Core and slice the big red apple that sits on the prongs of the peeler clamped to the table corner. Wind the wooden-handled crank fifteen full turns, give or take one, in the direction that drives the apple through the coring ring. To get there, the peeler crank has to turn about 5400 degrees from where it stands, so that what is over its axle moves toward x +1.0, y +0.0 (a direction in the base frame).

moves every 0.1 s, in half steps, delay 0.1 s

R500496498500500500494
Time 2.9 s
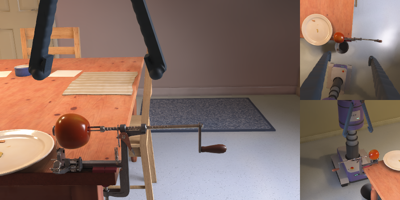C519 R479540396500600500600500493190e455367314

R506498499500504502500
R518502501501508504479
R541506505499516508500
R562510507498528513480
R577516509497534517500
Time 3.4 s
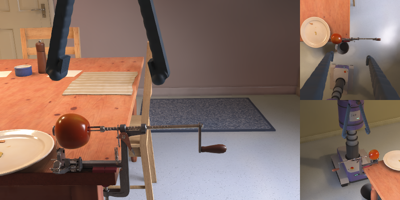C519 R487541397494600499598506481151e463371317

R581518510499536516480
R581518510499536516500
R579518510499536514480
R579520512499536514500
R577520513500536514480
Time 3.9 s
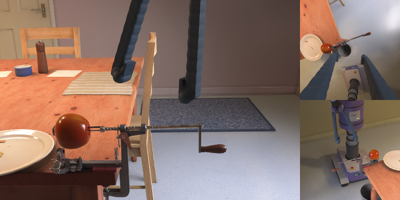C519 R509547401477597501584520449114e485385322

R577520511500536514500
R577520511500536514480
R576524515499534514500
R574526515499536514480
R574528517500536514500
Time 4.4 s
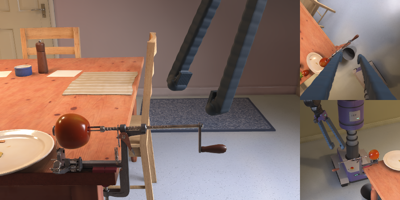C519 R530554405464593508559529425063e506402324

R574530515500536514500
R572534518500536514500
R567540521500536514500
R561544524500536514500
R553552525501538516500
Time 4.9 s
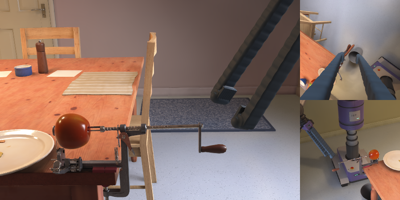C519 R548564411456588519527533409061e525424323

R537558526500536514500
R517556525502530512500
R500540520501524508500
R494526511501516504500
R494510503502508502500
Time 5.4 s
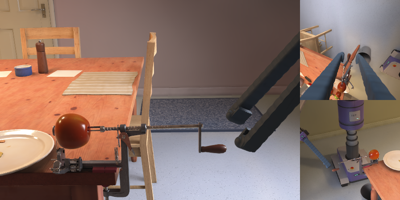C519 R552577417452583529500533406061e532438323

R496502501502504500500
R500498498
hold
hold
hold
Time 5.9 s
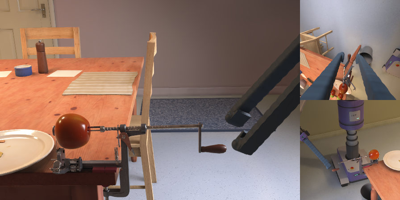C519 R552578417453583531498534406061e532437322

hold
R500492498
hold
hold
hold
R485520507500500500495
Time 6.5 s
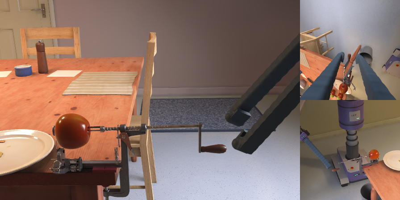C519 R552578417453583531498534406061e532436322

R473542517500498500487
R464558525
R462560527500500500494
R467546522
R478532514
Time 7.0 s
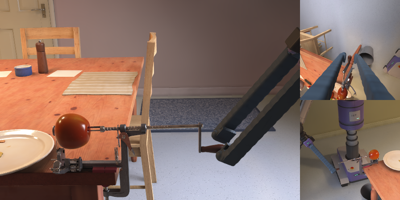C519 R543592423452583530499533406042e529444329

R491514506
R496502501
hold
R500496498502500500460
R500496498500500500460
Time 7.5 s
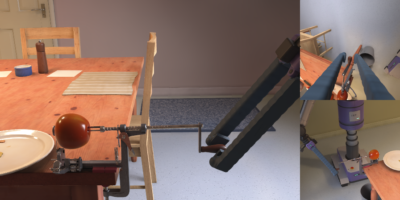C519 R542594424452583530499534406041e529445329

R500496500500500500460
R500496500
hold
hold
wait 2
R498496480
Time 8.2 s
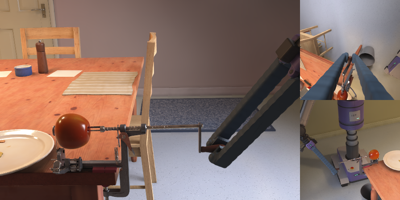C519 R542594424452582531499534406017e529445329

R499490458
R496470434
R494444420
R494414434
R495396462
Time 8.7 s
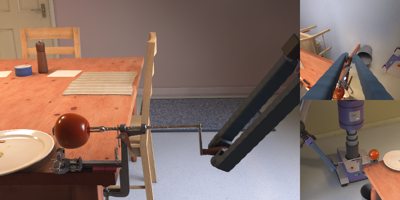C519 R541587412453583531498534406018e528429322

R496390501
R498392535
R498416571
R500444593
R502484603
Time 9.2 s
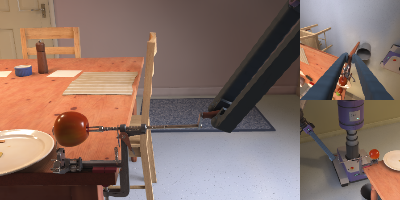C519 R541564418453584528500531405018e523423324

R504518605
R504556589
R504584568
R502600532
R502608500
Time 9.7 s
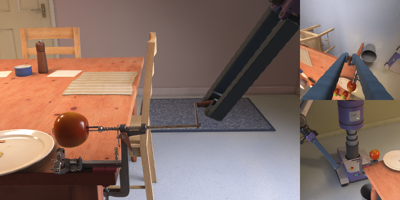C519 R541575439452583527500531405018e524448335

R499602462
R498582429
R494548399
R494506385
R493462392
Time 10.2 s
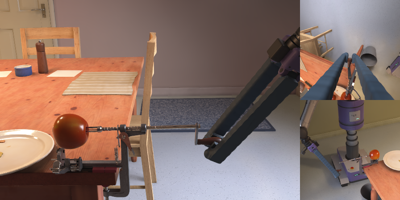C519 R540596426452582530498534406018e529444329

R494434408
R495408436
R496392464
R498388500
R498394535
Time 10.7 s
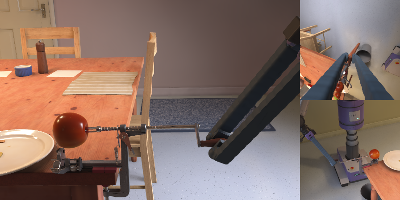C519 R539577409453583530498533406018e526421320

R500416569
R503442595
R503480607
R504516605
R504554589
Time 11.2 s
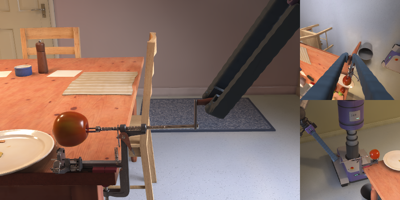C519 R539563427453584527500530405018e522430330

R504582570
R502598536
R501608506
R500600465
R498584433
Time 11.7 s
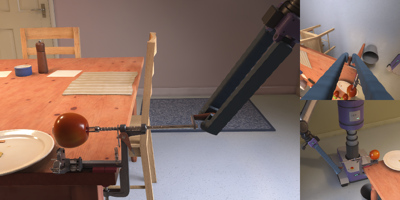C519 R539586438452583529499533406017e525450335

R495550405
R495514389
R493470394
R493438404
R494408430
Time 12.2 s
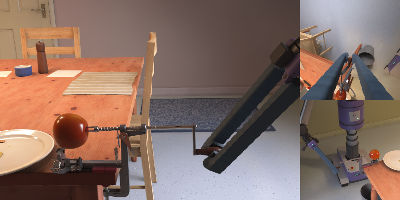C519 R538593416453583531498534406018e528432325

R494388456
R498384498
R500392533
R500412569
R503436595
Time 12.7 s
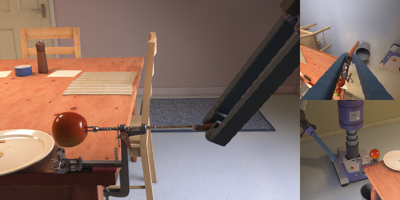C519 R537568412452584527500531405019e522418322

R505478607
R505512611
R505550595
R503580575
R503600542
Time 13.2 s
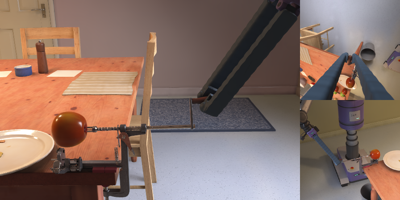C519 R537569435452584527500531405018e522439334

R502612512
R499606470
R497590436
R495558403
R494520385
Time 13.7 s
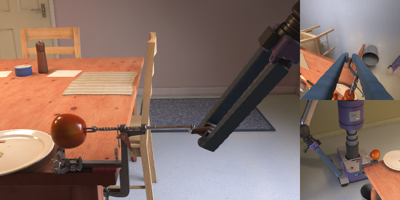C519 R537594433452583529498532405018e526447333

R494472385
R494438399
R495408428
R496390456
R497384496
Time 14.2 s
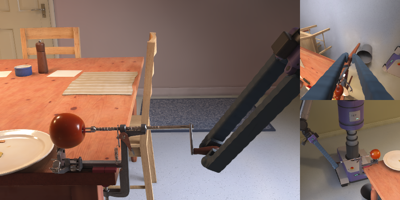C519 R536585410453583530498534406018e526423321

R500386533
R502406571
R503436597
R505476609
R505510609
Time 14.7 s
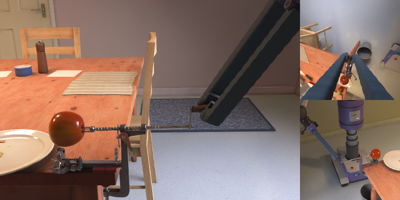C519 R535563421453584526500530405018e520422327

R505548597
R504578579
R502600548
R501612516
R500606476
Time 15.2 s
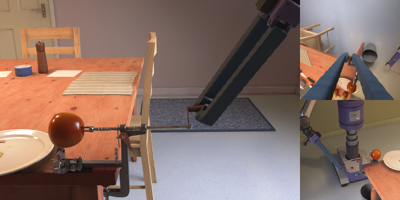C519 R536578439452583528500532405018e522445336

R498594441
R496564409
R494526387
R494476383
R494438396
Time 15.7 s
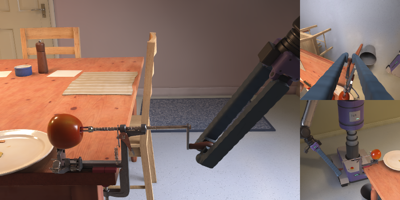C519 R535596422452583530498533406018e526437328

R495410426
R496392452
R499382492
R500386522
R502424532
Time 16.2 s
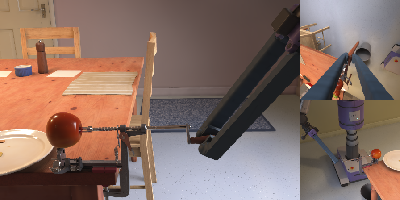C519 R534574409452583529499532405018e522416320

R502464524
hold
hold
R504474532
R503460560
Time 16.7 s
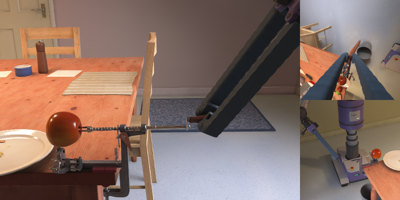C519 R533568411452583529499533405018e521415321

R504466589
R505488607
R504526605
R505560595508502501500
R504588566
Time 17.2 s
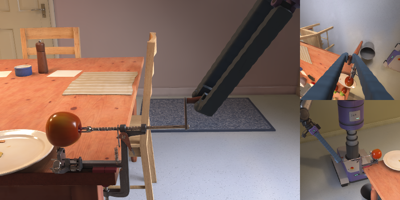C519 R534566432452584527500530405018e519432333

R503606542
R500610502
R500606465
R497584427
R496556399
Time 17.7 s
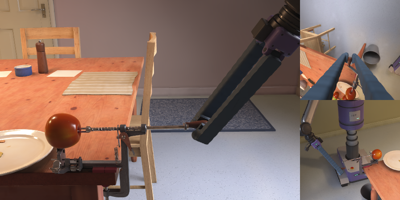C519 R534591436453583530498533406017e523444335

R494506383
R494462385
R495426405
R496404434
R498386468
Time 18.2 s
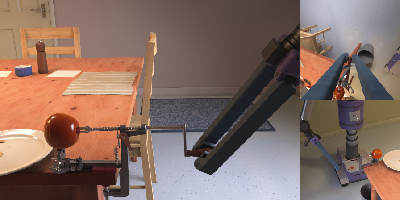C519 R532589412453583532497535406018e525424323

R499382506
R502388548
R504408582
R504448605
R506484615
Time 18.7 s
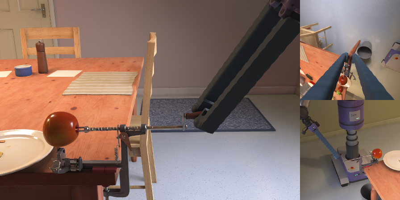C519 R532564418453584528499531405018e518417325

R505526607
R505558597
R504586568
R503606542
R501614504
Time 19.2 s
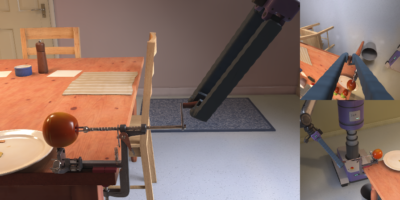C519 R532575438452584527500531405018e520440336

R500606467
R498586429
R495556401
R494510385
R494464383
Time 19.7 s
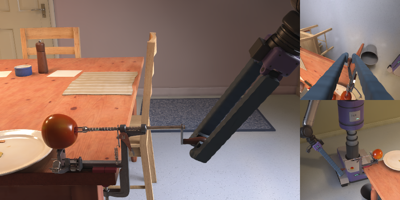C519 R532597427453583530498533405018e524438331

R495424405
R496402430
R499386470
R501380504
R502388546
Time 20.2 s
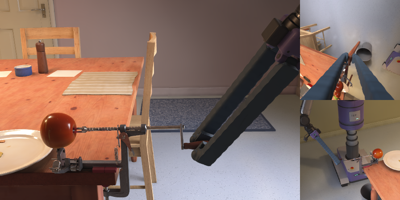C519 R530578408452583529499533405018e521416321

R504410581
R504446605
R506484613
R505524609
R505558595
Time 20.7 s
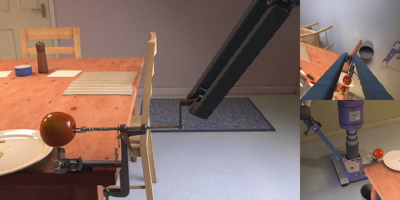C519 R530563428452584527500530405018e517424330

R504588570
R503604540
R502610502
R500608467
R498586429
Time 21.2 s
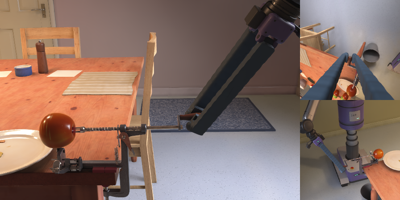C519 R530585438452582531498534406017e521442336

R497556401
R494510383
R493466381
R495428403
R496404432
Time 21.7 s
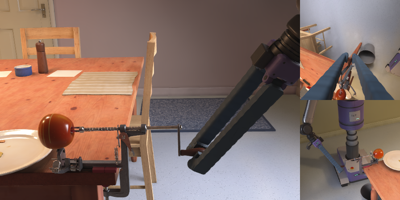C519 R529593416453583532497535406018e524426325

R498388468
R498380502
R504382544
R506402578
R506442601
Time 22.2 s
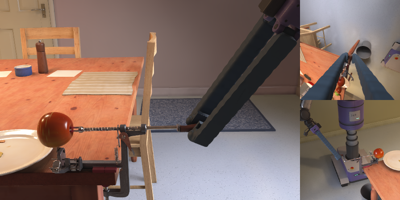C519 R528567413453583529499532405019e517412322

R507478606
R509518606
R507550598
R505588572
R506600544
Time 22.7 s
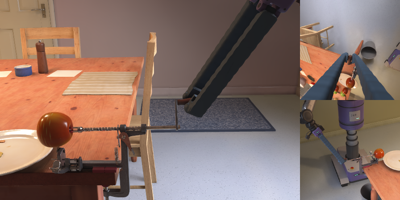C519 R528569435452584527500530405018e517433335

R501614506
R501604469
R500584431
R497554401
R494516385
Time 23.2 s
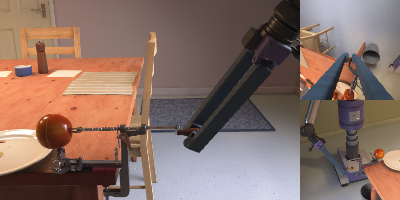C519 R528594432453583530498533406018e522439334

R496462383
R497424403
R496408430
R497394470
R499384504
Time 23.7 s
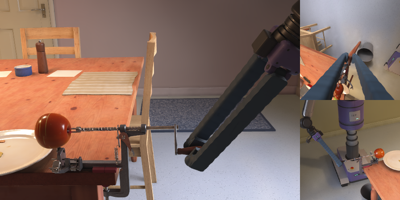C519 R527584409453582532497535406018e521417322

R504380544
R504406581
R507444598
R505482572
R504490536
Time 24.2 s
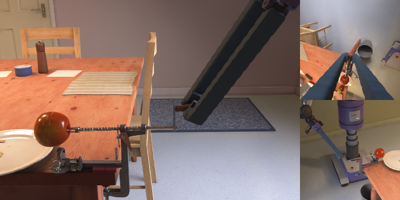C519 R526563421453584526500530404018e515415326

R501488496500500500500
hold
hold
hold
hold
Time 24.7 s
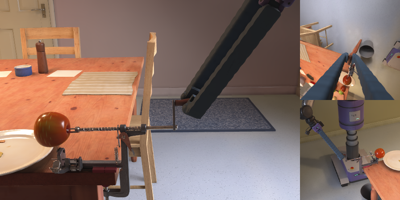C519 R526563422453584527499530405018e515415326

R504492522504500501500
R507498552508500501500
R508524580
R507554588
R506584566
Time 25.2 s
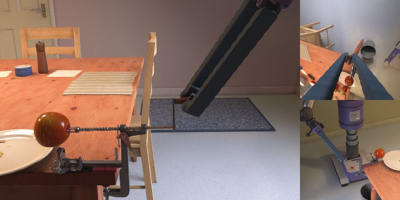C519 R527566432452584527499531405018e516427333

R505606540
R502610498
R501604461
R497594425
R496552395
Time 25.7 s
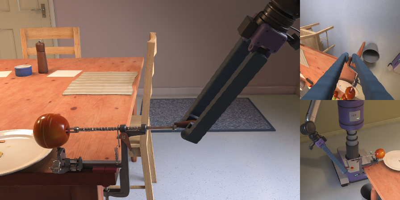C519 R527590436453583529499532405017e520440336

R495500381
R496456385
R498422407
R499402435
R501388471
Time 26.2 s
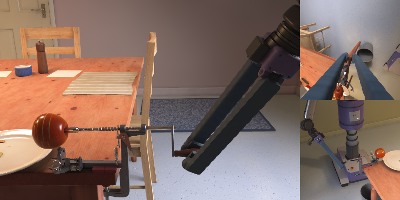C519 R525588411453583530498533406018e521419324

R503382506
R504392546
R504416579
R507446598
R507478610
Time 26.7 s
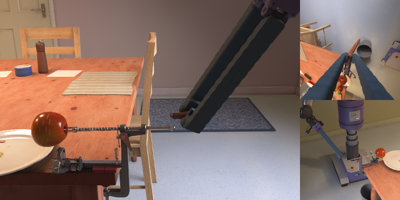C519 R525564417453584526500529404019e514413326

R508520602
R504560593
R506582568
R505598538
R502608502
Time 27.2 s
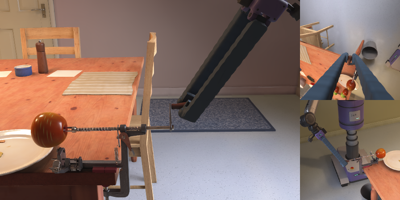C519 R525574437452584527500531405018e516434336

R500604465
R497584427
R494562399
R495506381
R496458385
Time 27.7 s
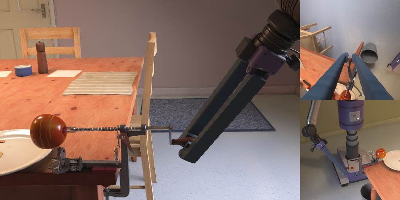C519 R525597426452583529498532405018e521434332

R498422407
R498400433
R499394472
R501390506
R506388544
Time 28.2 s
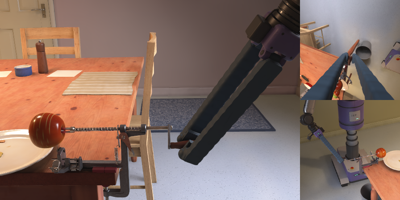C519 R523578408453584528499531405018e517412322

R506402578
R506452601
R509480606
R508516602
R507550594
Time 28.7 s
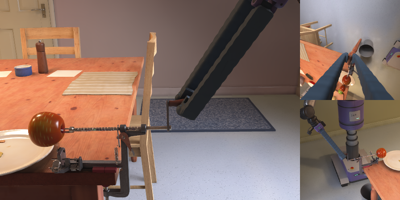C519 R523563427453584526500530405019e513419331

R506580566
R503600540
R503608504
R500604467
R498584431
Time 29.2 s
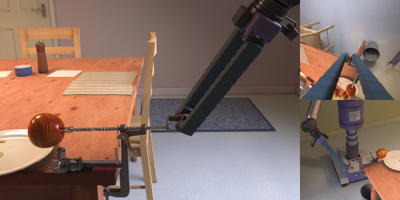C519 R524585438452583528499532405017e517437337

R495554401
R494508383
R494464383
R497428405
R498404433
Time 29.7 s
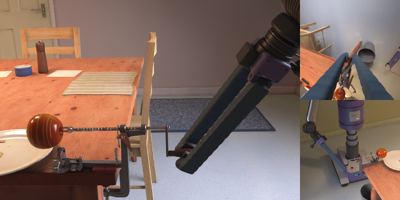C519 R522592415453583531498534406018e520423327

R501390469
R502380502
R506390544
R507410576
R509448596
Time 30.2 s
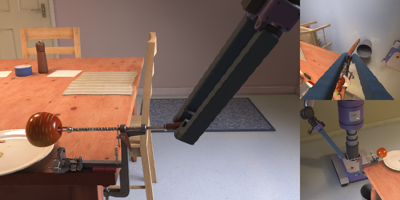C519 R521567413453584528499531405019e513409323

R509478606
R508516600
R507548594
R505578572
R503598542
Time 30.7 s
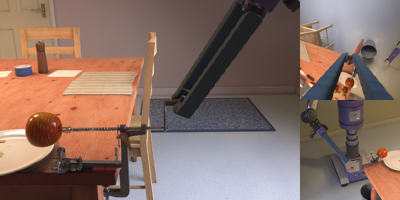C519 R522570435453584527500531405019e514427335

R501604504
R499606472
R497584436
R496556407
R495512389
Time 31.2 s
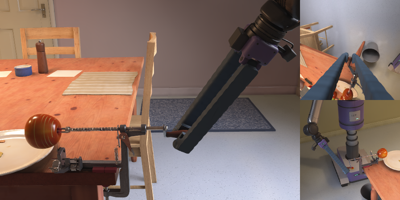C519 R522594431453583530498533406018e518435335

R494470387
R496434407502498500500
R498408431
R500390465
R500390502
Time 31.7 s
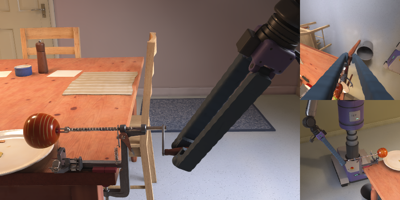C519 R520583409453583530498534406018e518413323

R503388542
R507406574
R507444596
R508478602
R506524603
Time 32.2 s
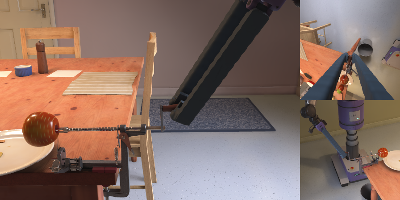C519 R520563422453584526500530405019e511413328

R506546592
R504574566
R503594542
R501602506
R500598480
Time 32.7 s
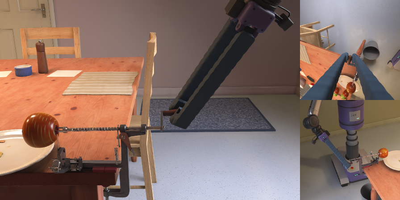C519 R520579438452583528499532405018e515433337

R500566476
R500528486
hold
hold
R499520474
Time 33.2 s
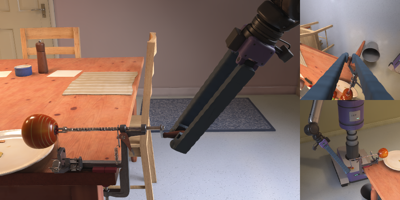C519 R520590435452583530499533406017e516436337

R498532445
R495524416
R494496399
R495460401
R497434415
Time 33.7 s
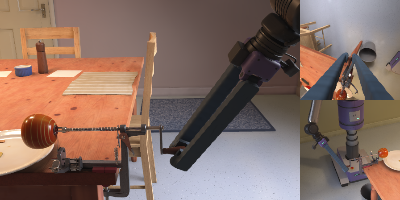C519 R519594419453583530498534406018e519425329

R498408441
R500392467
R501388508
R503396540
R506420570
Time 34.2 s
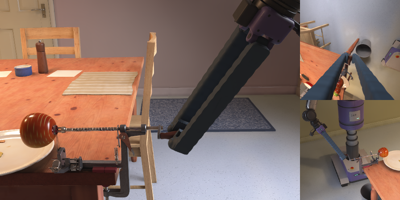C519 R518571410453584526500530405019e513407323

R506446588
R505478599
R505508599
R506542588
R505568572
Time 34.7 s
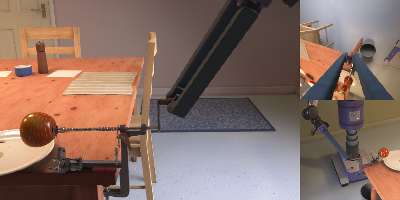C519 R518566431453584526500530405019e511420333

R503588542
R502600514
R500602480
R497588450
R496562419
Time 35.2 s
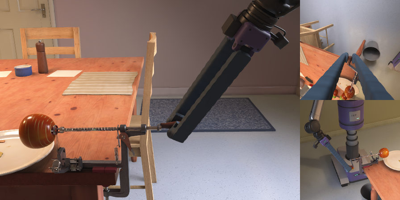C519 R518588436452582530499534406018e516434337

R493538402
R493488394
R495452401
R497420423
R499402449
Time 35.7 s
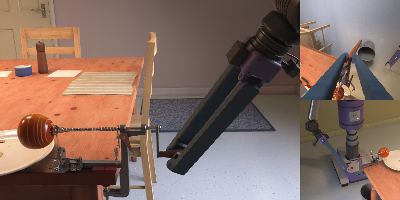C519 R517590413453583531498534406018e518418326

R501392484
R503388516
R505400550
R505424576
R506456590
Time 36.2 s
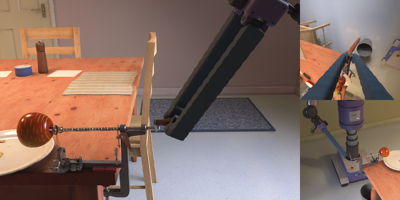C519 R516566414453584527500530405019e510407324

R505484599
R505520597
R505550586
R505576560
R502594536
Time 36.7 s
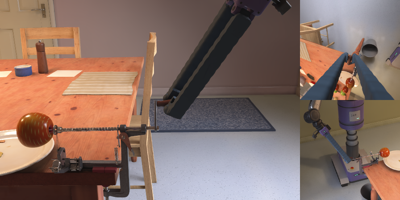C519 R517570436452583528500531405019e511425336

R500596500
R499596470
R498572443
R498544429
R496514434
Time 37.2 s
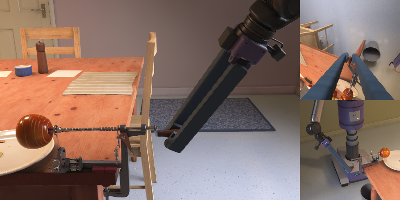C519 R517592433452583529499533406018e515433337

R497506448
R500490467
hold
R503488491
hold
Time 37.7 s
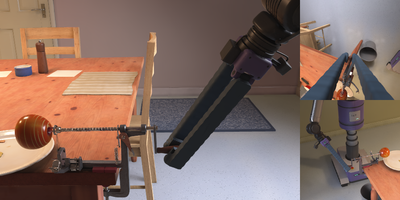C519 R516595425453583529499533405017e516430334

R501488496500500500500
hold
hold
hold
hold
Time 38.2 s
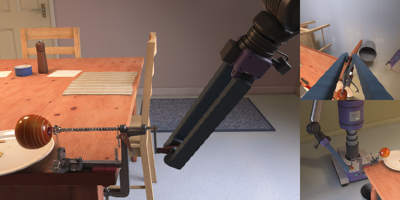C519 R516595425453583529499532405017e516430335

hold
hold
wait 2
R500496498500500500528
hold
hold
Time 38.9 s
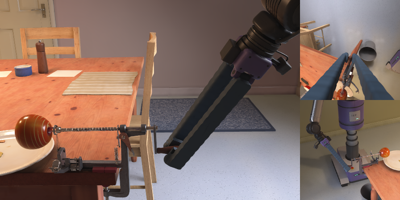C519 R516594425453583529499532405024e516430335

hold
R501492496502500500515
R512478488504498499500
R525456479504498499511
R538432473
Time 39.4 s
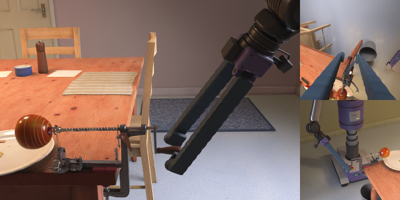C519 R518592423453583530499534406065e517427332

R545418470
R545416468
R539426471
R527448479498500502500
R516468489
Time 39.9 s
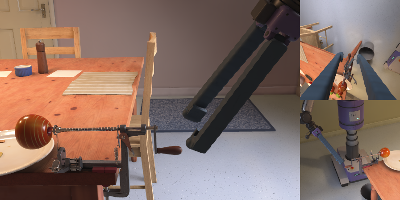C519 R529572416453583531499534406070e520416323

R509486494
hold
hold
hold
hold
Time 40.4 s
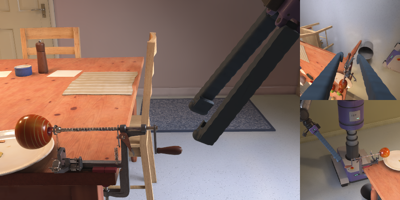C519 R531570415452583530499534406070e520416322

hold
hold
hold
hold
hold
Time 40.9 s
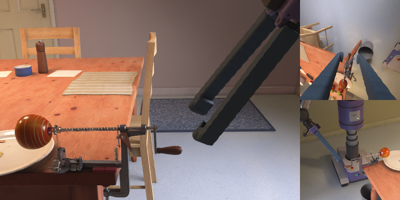C519 R530570415452583530499534406070e520416322

done
